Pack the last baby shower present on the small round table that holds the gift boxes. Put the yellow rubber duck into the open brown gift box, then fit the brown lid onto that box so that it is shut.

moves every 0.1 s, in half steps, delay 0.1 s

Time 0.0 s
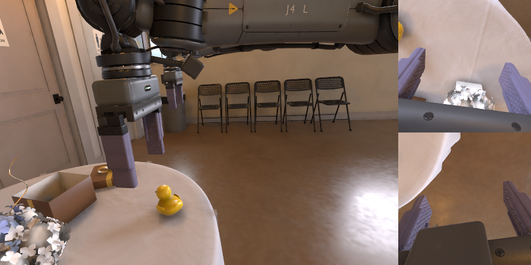C517 R475532455500600500517500598094e565475451 L476532322500600500482500402094e566485328

hold
B500500498
B500501493
B500502485
B499503477
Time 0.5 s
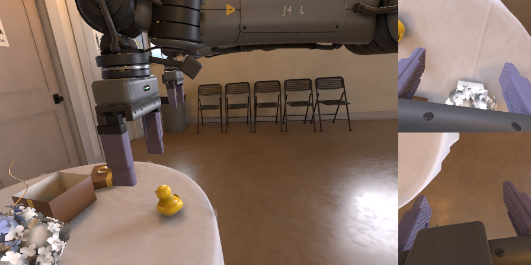C517 R475532456500600500518500598094e566475451 L475532323500600500481500402094e565485328

B499503470
B499504463
B499505457
B499505451
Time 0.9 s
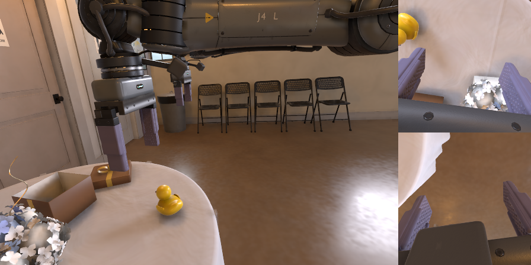C517 R483532468500600500529500596094e572475454 L469532336500600500471500404094e560485331

B499506445
B499507439
B499507434
B498508430
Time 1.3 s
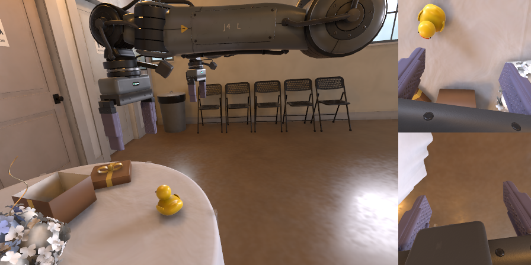C517 R499532486500600500545500589094e583475456 L462532359500600500455500411094e551485337

B498508427
B499509424
B499509421
B498509419
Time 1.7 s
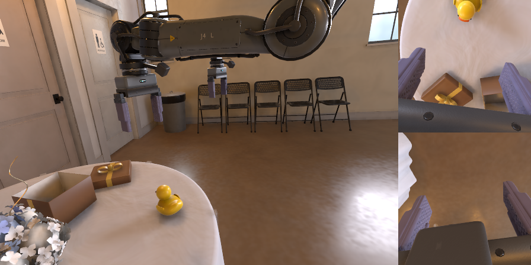C517 R524532505500600500564500577094e599475457 L459532389500600500436500424094e541485347

B498509418
B499509418
B499509418
B499509419
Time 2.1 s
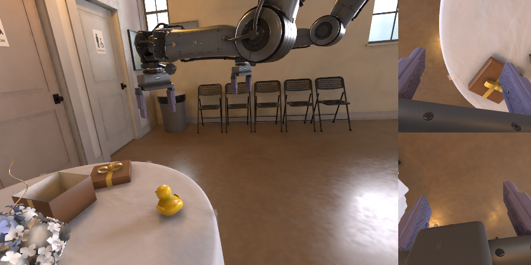C517 R556532518500600500581500558094e616475453 L465532423500600500418500442094e533485362

B498509420
B498509422
B498508426
B499508429
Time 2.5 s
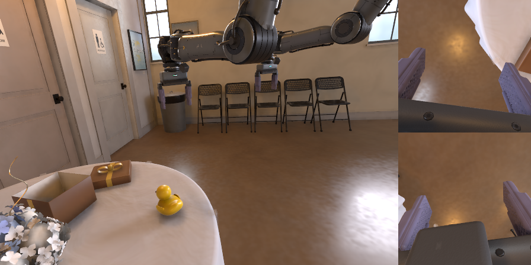C517 R589532523500600500593500537094e632475446 L477532453500600500407500464094e529485377

B499507434
B499507438
B499506443
B499506449
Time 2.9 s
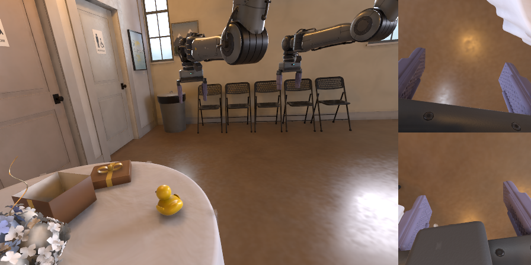C517 R617532521500600500598500517094e643475436 L493532475500600500401500483094e529485391

B499505455
B499504462
B499503469
B499503476
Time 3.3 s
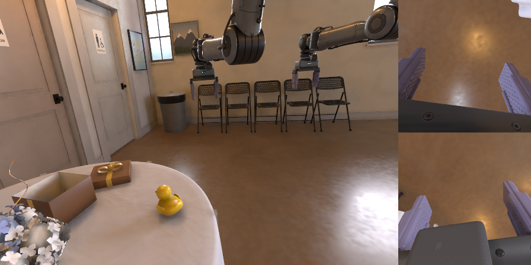C517 R634532517500600500600500504094e650475429 L506532488500600500400500496094e530485400

B500502483
B500501491
hold
hold
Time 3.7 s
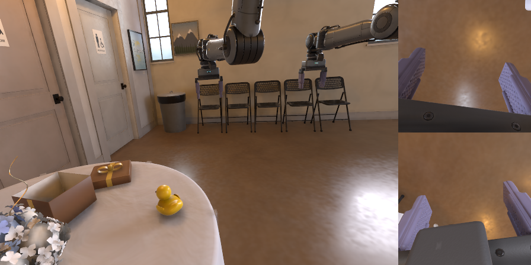C517 R640532515500600500600500500094e652475426 L510532491500600500400500500094e531485404

hold
hold
hold
L497500500
L494498499500502503500
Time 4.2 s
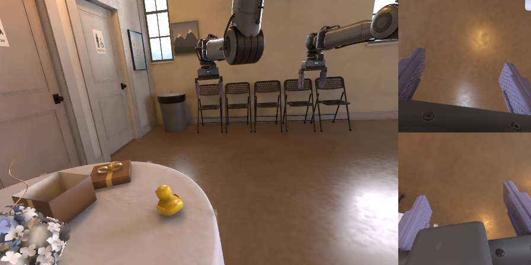C517 R640532515500600500600500500094e652475426 L510532491500600500400500500094e531485403

L487494500501502504500
L480492501502504509500
L472488500502506512500
L469486500501508514500
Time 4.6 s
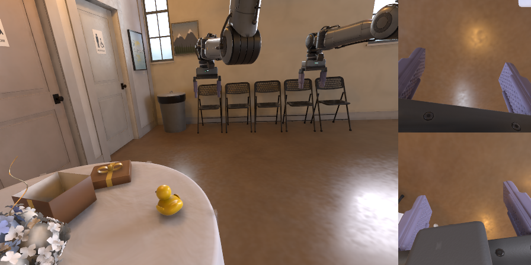C517 R640532515500600500600500500094e652475426 L507531491496600501400496502094e528485403

L463484499501510517500
L458480498501512520500
L455478498501514520500e445492486
L455476495500516523500
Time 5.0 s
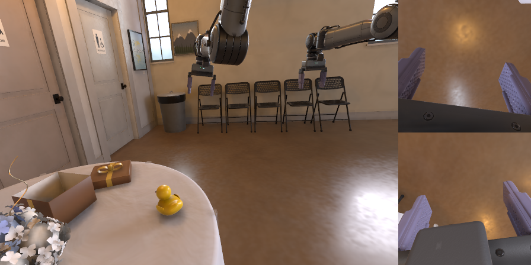C517 R640532515500600500600500500094e652475426 L499528491483599502402483510094e520484401

L454476491500518526500
L456476490499520527500
L456476487497524528500e427476482
L456476484495526529500e420468480
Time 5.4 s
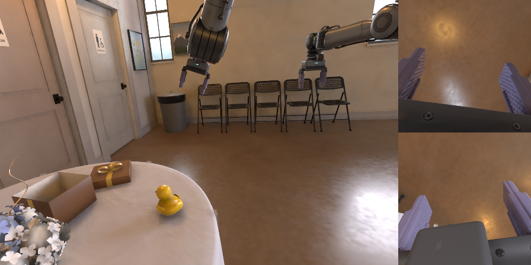C517 R640532515500600500600500500094e652475426 L488522489463593506411463525094e506482396

L458478477491526530500e422464480
L460482473488526530500e424458479
L465486472488530530500e424452479
L468486477491536530500e424444482
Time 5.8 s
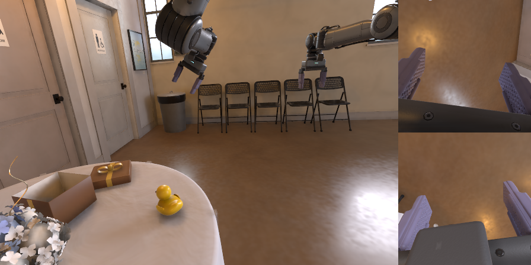C517 R640532515500600500600500500094e652475426 L479517484444582509429447545094e489474392

L474484490491546530500e425436486
L485484510493556529500
L500488523496564527500
L513494523493572523500
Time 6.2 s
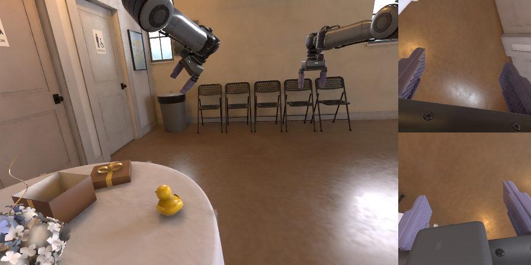C517 R640532515500600500600500500094e652475426 L475514483434569528465437569094e473460389

L518504509488574520500
L517516486484570515500
L514526463479566512500
L508534440473562509500e463410486
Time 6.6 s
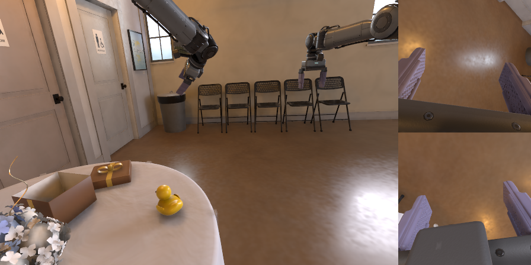C517 R640532515500600500600500500094e652475426 L477515484444564553510442581094e459440390

L500536418469556507500e467402488
L488534399467550504500e474400487
L481532384464544500500
L475526371462538497500
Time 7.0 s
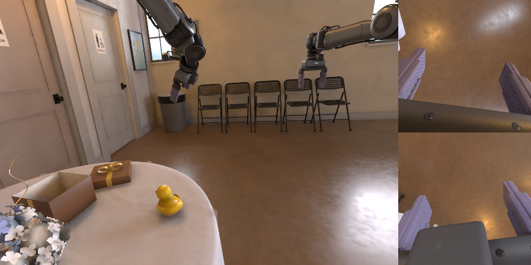C517 R640532515500600500600500500094e652475426 L477523463468576556551464578094e452419386

L475516364462530495500e492404481
L472504361462524495500e501412482
L472496361464518493500e504416476
L475490361467512491500e509424480
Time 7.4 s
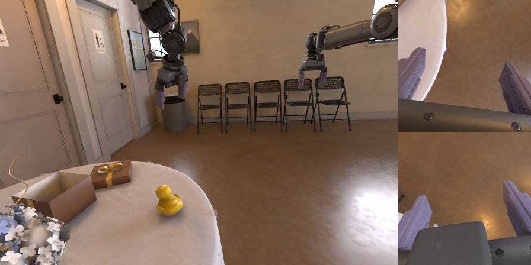C517 R640532515500600500600500500094e652475426 L472526433481591538567484572094e451398382

L480482370471508490500e512428480
L486476378471506490500e515434480
L490472389474502490500e516442482
L493472403478500489500e516448482
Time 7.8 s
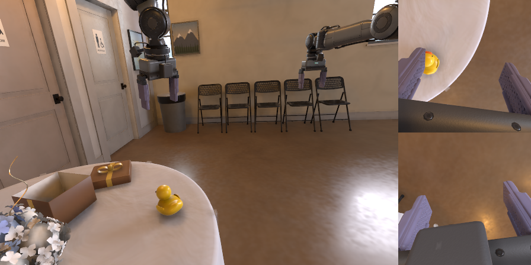C517 R640532515500600500600500500094e652475426 L468521404490598517570494571094e454382378

L499474413481498489500e515456483
L501474428484496493500e514464486
L503478441488498494500e512470490
L504482453491498495500e511476491
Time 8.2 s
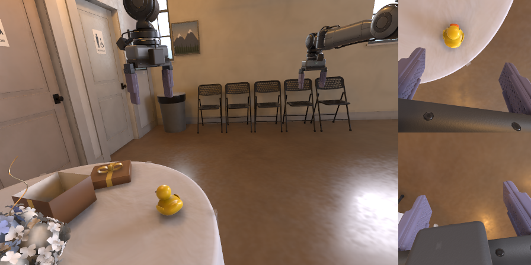C517 R640532515500600500600500500094e652475426 L468515386497600504569499573094e457372374

L502486468493498495500e509482492
L501492482
L501496492499498498500
hold
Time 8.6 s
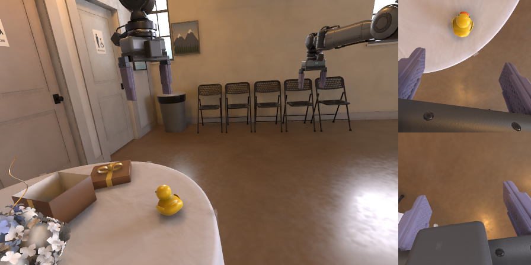C517 R640532515500600500600500500094e652475426 L468513380500600500568500573094e459368373

hold
hold
R500504500 L500504500
R500510500e500508500 L500512500e500512500
R500520500e500520500 L500520500e500522500
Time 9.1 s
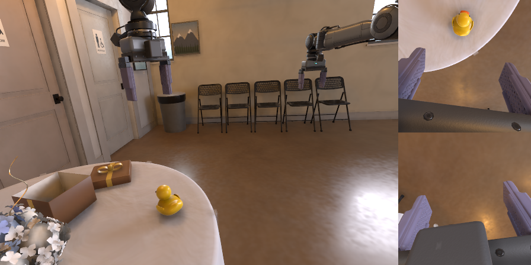C517 R640533515500600500600500500094e652475426 L469513380500600500568500574094e459368373

R500530500e500532500 L500530500e502530499
R500538500e500540500 L500538500e500538500
R500546500e500542500 L500546500e498546501
R500554500e500542500 L500552500e494554502
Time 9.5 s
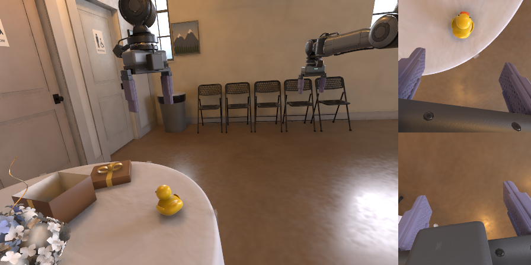C517 R640540515500600500600500500094e652482426 L469521380500600500568500574094e459375373

R500548500e500542500 L500548500e497548500
R500542500e499542498 L500544500e500544500
R500542500e499542498 L500542500e500542500
R499542498e500542500 L500542500e500542500
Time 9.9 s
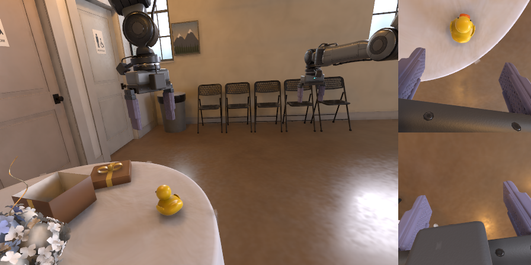C517 R640551515500600500600500500094e652491426 L469531380500600500568500574094e458385373

R500538500e500540500 L500538500e502538499
R500540500e500540500 L500538500e500538500
R500538500e500540500 L500538500e500538500
R500540500e500540500 L500542500e500542500
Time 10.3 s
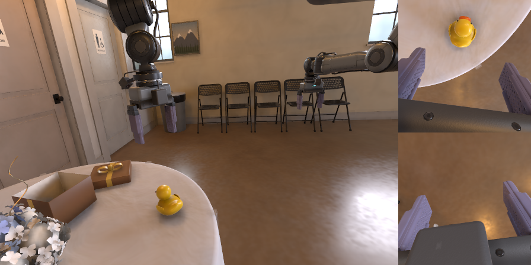C517 R640560515500600500600500500094e652500426 L469540380500600500568500574094e458394373

R500540500e500540500 L500540500e500540500
R500538500e500540500 L501536502e503536500
R500538500e500540500 L501538502e500538500
R500540500e500540500 L500540500e500540500
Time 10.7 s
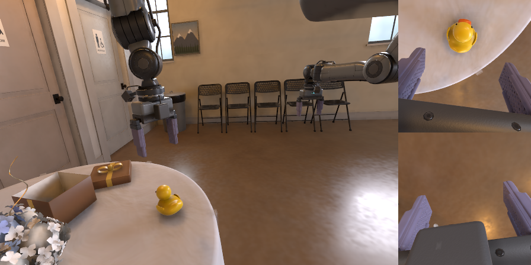C517 R640569515500600500600500500094e652509426 L469549380500600500568500574094e458403373

R500540500e500540500 L497540500e500540500
R500540500e500540500 L499540498e500540500
R500540500e500540500 L500540500e500540500
R500540500e500540500 L501540502e500540500
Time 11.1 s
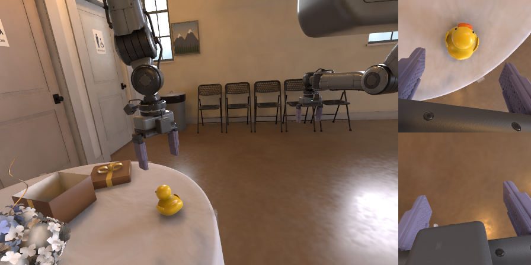C517 R640578515500600500600500500094e652518426 L469558380500600500568500574094e458412373

R500540500e500540500 L500540500e500540500
R500538500e500540500 L500538500e500538500
R500536500e500540500 L500536500e502536499
R500532500e500540500 L500532500e504532499
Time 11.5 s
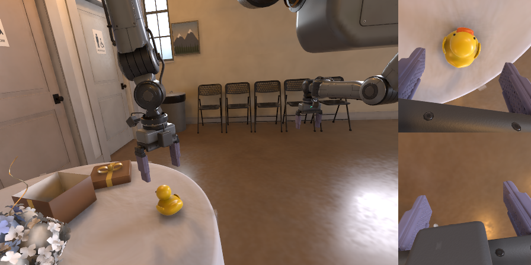C517 R640587515500600500600500500094e652527426 L469567380500600500568500574094e458421373

R500524500e502536499 L500524500e506524498
R500514500e502522499 L500514500e504514499
hold
hold
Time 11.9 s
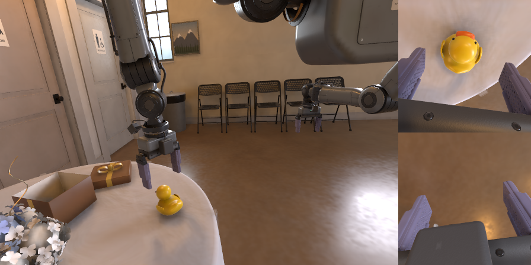C517 R640591515500600500600500500094e652534426 L469571380500600500568500574094e459426373

L507522489
L513544482
L512558483
L508564488
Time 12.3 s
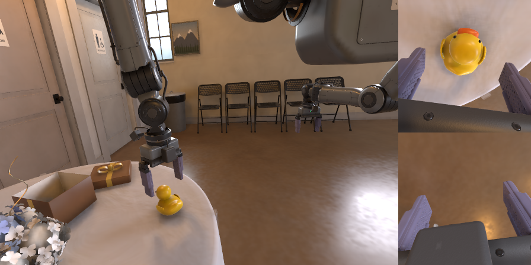C517 R640591515500600500600500500094e652534426 L470577377500600500568500574094e457431373

L503556495
L502544499
L500534500
L500528500498502501468
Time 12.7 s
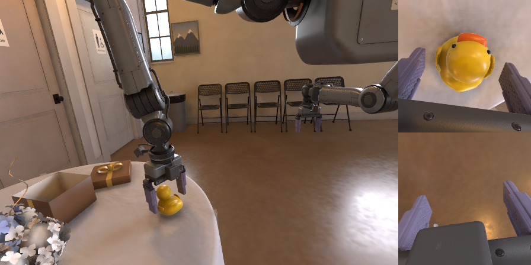C517 R640591515500600500600500500094e652534426 L471589376500600500568500574094e453444376

L500518500
L500508500500500500500
hold
hold
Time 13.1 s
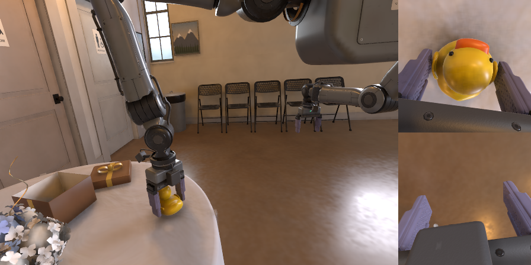C517 R640591515500600500600500500094e652534426 L471592376500600500568500573071e452448377

hold
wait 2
L488472502500490500500
L471446503500482500500
L445436506500478500500
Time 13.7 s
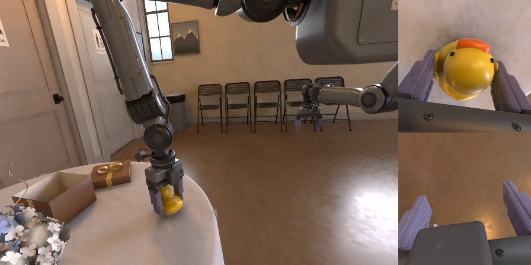C517 R640591515500600500600500500094e652534426 L471591376500600500567500574067e453446376

L425438509500478500500
L412444509500480500500e522442480
L407454509500482500500
L402462510500482500500
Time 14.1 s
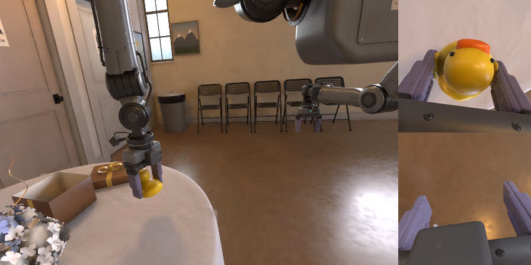C517 R640591515500600500600500500094e652534426 L455576378500600500553500585067e457431373

L401466511500484500500
L399470512500484500500
L398474510500484500500
L398478510501484502500
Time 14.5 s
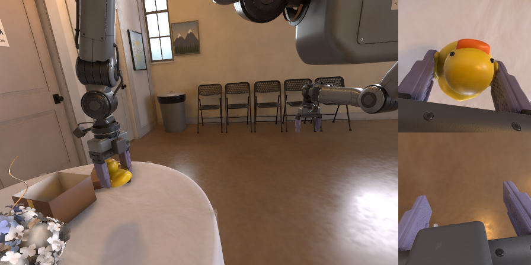C517 R640591515500600500600500500094e652534426 L433568380500600500541500591067e459427372

L398482510500484503500
L397486509498484501500
L395490510500484500500
L395496510500484500500
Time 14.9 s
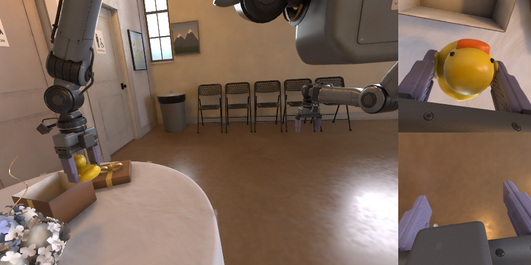C517 R640591515500600500600500500094e652534426 L411564382500600500530500595067e457432373

L401500511501484502500
L422502509500486503500
L445504506500490503500
L471504503
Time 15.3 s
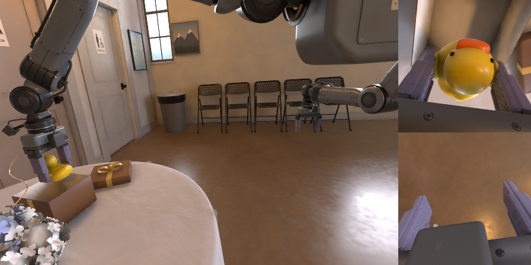C517 R640591515500600500600500500094e652534426 L390564384500600500518500598067e453445376

L490502500500498500500
hold
hold
L498530501
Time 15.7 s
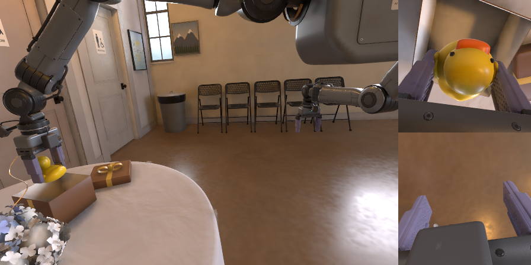C517 R640591515500600500600500500094e652534426 L386564384500600500515500599067e452448377

L498560501
L503580503
L500582503
L500574503
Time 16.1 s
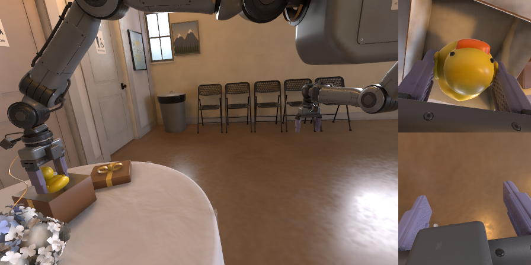C517 R640591515500600500600500500094e652534426 L386575384500600500515500599067e451458379

L500560500
L499544498
L499528498
L500514500
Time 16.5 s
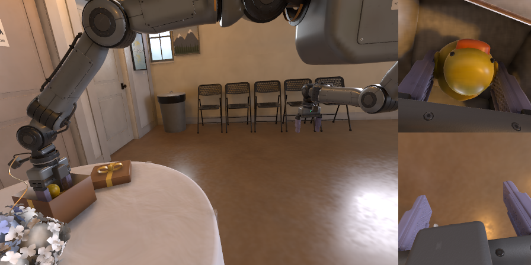C517 R640591515500600500600500500094e652534426 L386589384500600500516500599067e451472382

hold
hold
L498500501500500500513
hold
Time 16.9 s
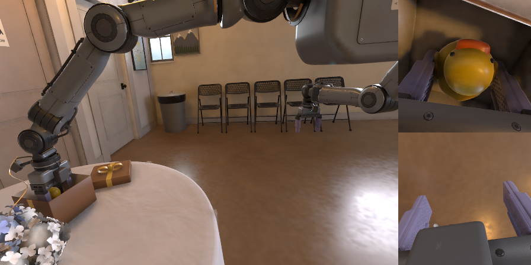C517 R640591515500600500600500500094e652534426 L386591384500600500516500599067e452473382

L500500500
hold
hold
hold
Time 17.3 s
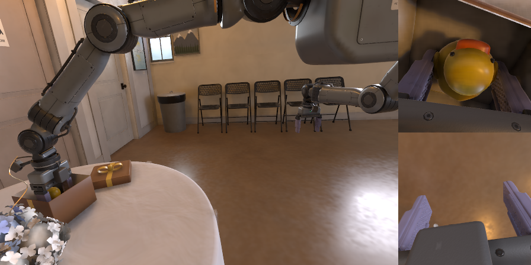C517 R640591515500600500600500500094e652534426 L386591384500600500516500599076e452474382

L500486500
L498460501
L496434501
L497416500
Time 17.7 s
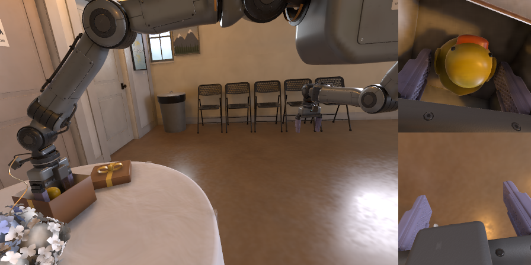C517 R640591515500600500600500500094e652534426 L386587385500600500516500599080e451469381

L494412505
L489414514
L484432521
L480458526
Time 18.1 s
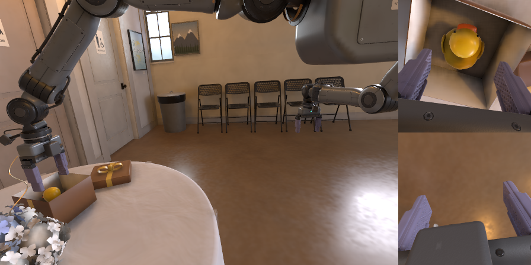C517 R640591515500600500600500500094e652534426 L384568386500600500516500599080e451453379

L486482521
L495494509
hold
hold
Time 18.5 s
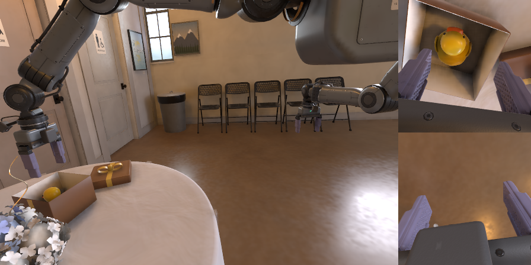C517 R640591515500600500600500500094e652534426 L382562390500600500516500599080e451452380

hold
L514502527500490500500
L528502554500478500496
L540504575500468500500
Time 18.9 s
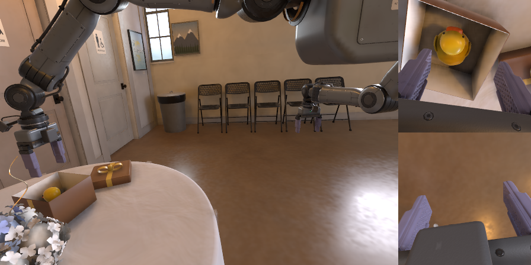C517 R640591515500600500600500500094e652534426 L383562392500600500513500599080e451452381

L548508588500464500494
L551516592500464500500
L551524592500464500500
L549534592500464500497
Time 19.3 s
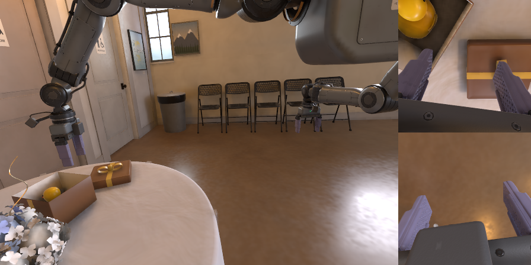C517 R640591515500600500600500500094e652534426 L392564411500600500487500599074e451452383

L546540586499466498496
L538538567499472498500
L525532544500480500500
L512518521
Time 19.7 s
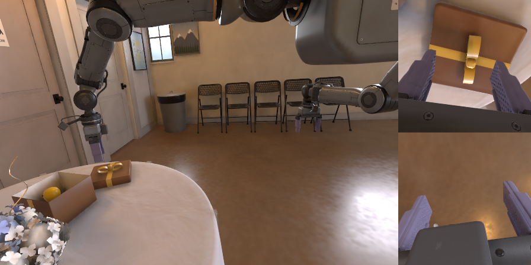C517 R640591515500600500600500500094e652534426 L402572429500600499462501593070e451465387

L503506507500498500500
hold
hold
L505516503500500500470
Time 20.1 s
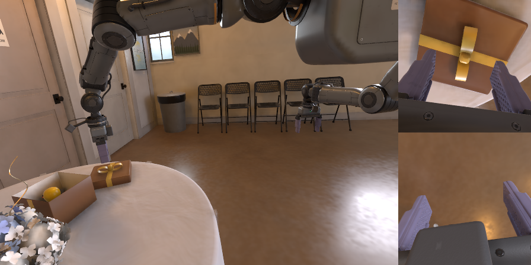C517 R640591515500600500600500500094e652534426 L403575432500600499458501591070e451469388

L509534508
L510542510
L508542507
L501538502
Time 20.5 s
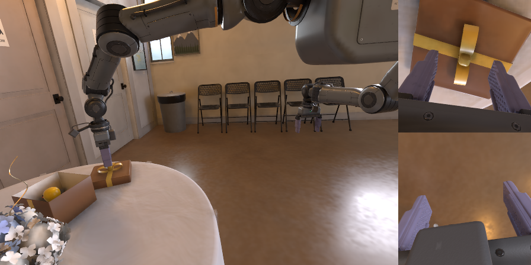C517 R640591515500600500600500500094e652534426 L405581433500600499458501591057e452474390

L497532500501500502469
L498520501
L500508500
hold
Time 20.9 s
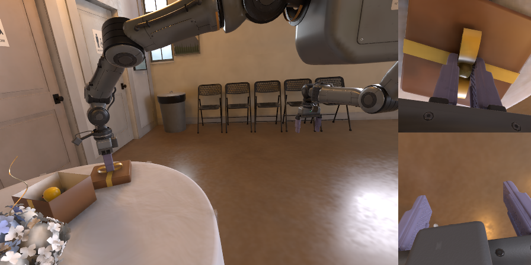C517 R640591515500600500600500500094e652534426 L405587433500600500458500591018e453480391

hold
L493470501500504500500
L487436500500510500500
L475410494500518500500
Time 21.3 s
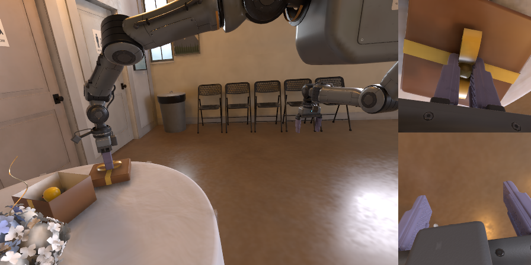C517 R640591515500600500600500500094e652534426 L404583433500600500460500592017e453478391

L468404482500522500500
L460408463499526498500
L455426444499530498500
L454450424500532500500e500448474
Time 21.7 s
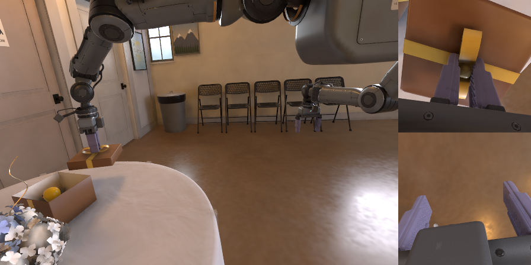C517 R640591515500600500600500500094e652534426 L397563428500600500478500597017e451465387

L456474407500532500500e501452473
L464494398500528500500
L470506393500526500500
L479512394500524500500
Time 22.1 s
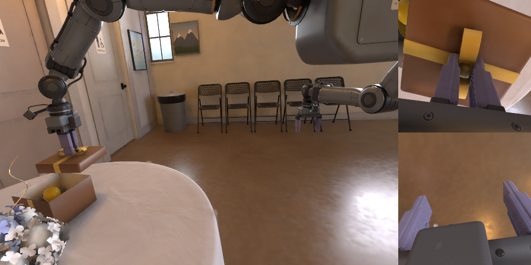C517 R640591515500600500600500500094e652534426 L388558407500600499501501600017e451454382

L487514398500520500500
L495514417500516500500
L498510440500512500500
L499506470
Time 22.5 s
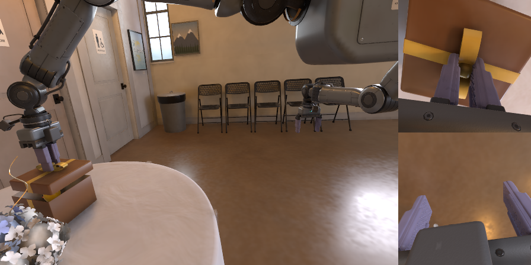C517 R640591515500600500600500500094e652534426 L386561387500600500515500599017e452449375

L500500490
hold
hold
L498508501
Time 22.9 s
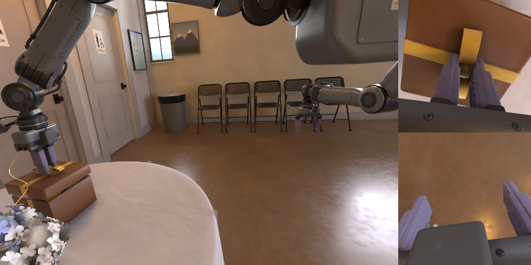C517 R640591515500600500600500500094e652534426 L386562384500600500516500599017e452448374

L498514501
L500516500
L500516500
L500518500
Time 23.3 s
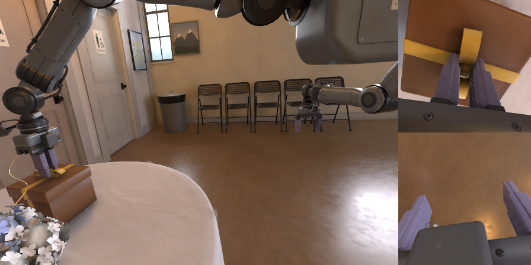C517 R640591515500600500600500500094e652534426 L386564384500600500516500599017e452450375

L500516500
L500510500
hold
hold
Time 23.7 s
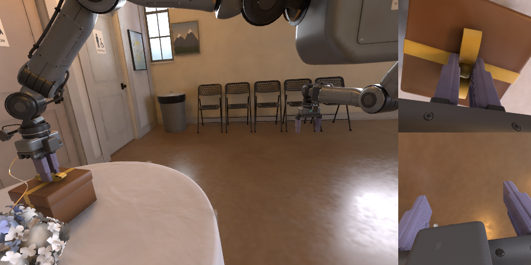C517 R640591515500600500600500500094e652534426 L386567384500600500516500599017e451453376

hold
L500506500
L500516500
L500520500
L500516500
L500510500
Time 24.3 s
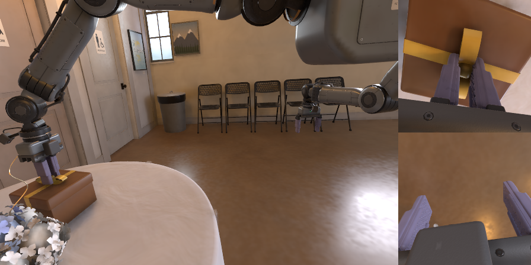C517 R640591515500600500600500500094e652534426 L385570384500600500516500599017e451455376

hold
hold
L500504500498500501517
hold
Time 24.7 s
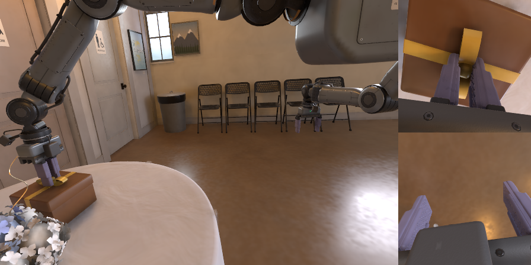C517 R640591515500600500600500500094e652534426 L385571384500600500516500599017e451456377

hold
hold
L500500500
hold
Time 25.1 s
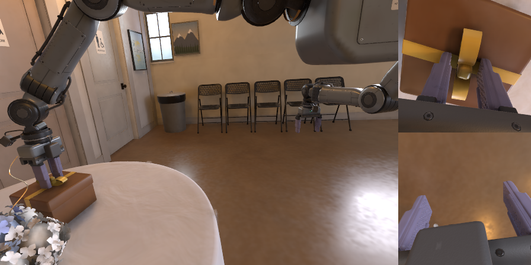C517 R640591515500600500600500500094e652534426 L385571384500600499516501599034e451456377

L500494500500500500513
L500474500
L500448500500500500526
L501426502
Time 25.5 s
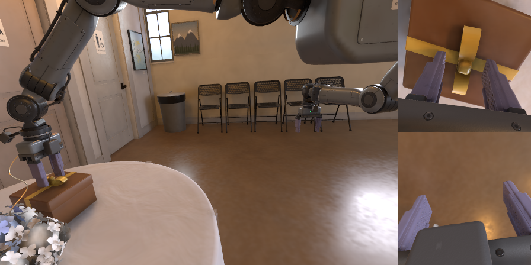C517 R640591515500600500600500500094e652534426 L386567384500600499516501599054e451454376

L504418502502500499533
L510432502
L513454503500500500500
L508478504
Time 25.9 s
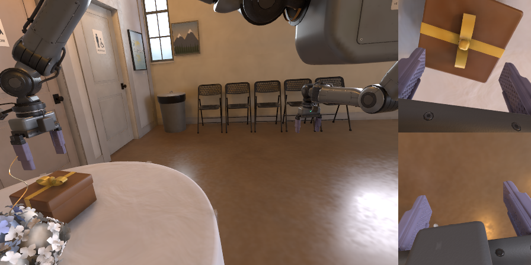C517 R640591515500600500600500500094e652534426 L387552385500600500516500599094e454441373

hold
L500500500
hold
hold
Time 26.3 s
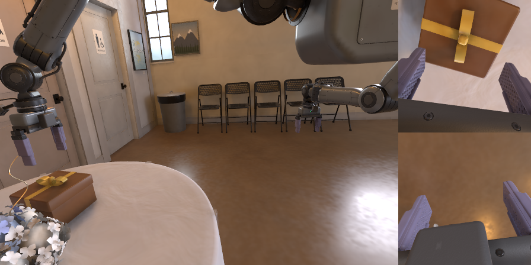C517 R640591515500600500600500500094e652534426 L388550385500600499516501599094e455439372

hold
hold
hold
hold
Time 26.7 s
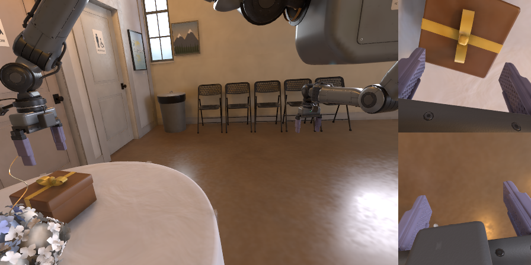C517 R640591515500600500600500500094e652534426 L387550385500600499516501599094e455439372

hold
hold
hold
hold
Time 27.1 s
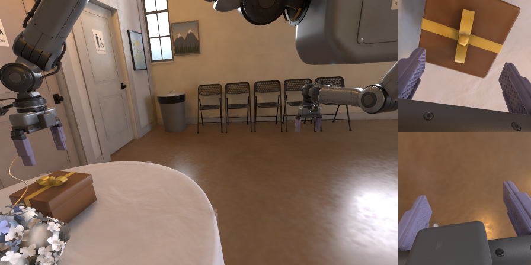C517 R640591515500600500600500500094e652534426 L387550385500600499516501599094e455439372

done
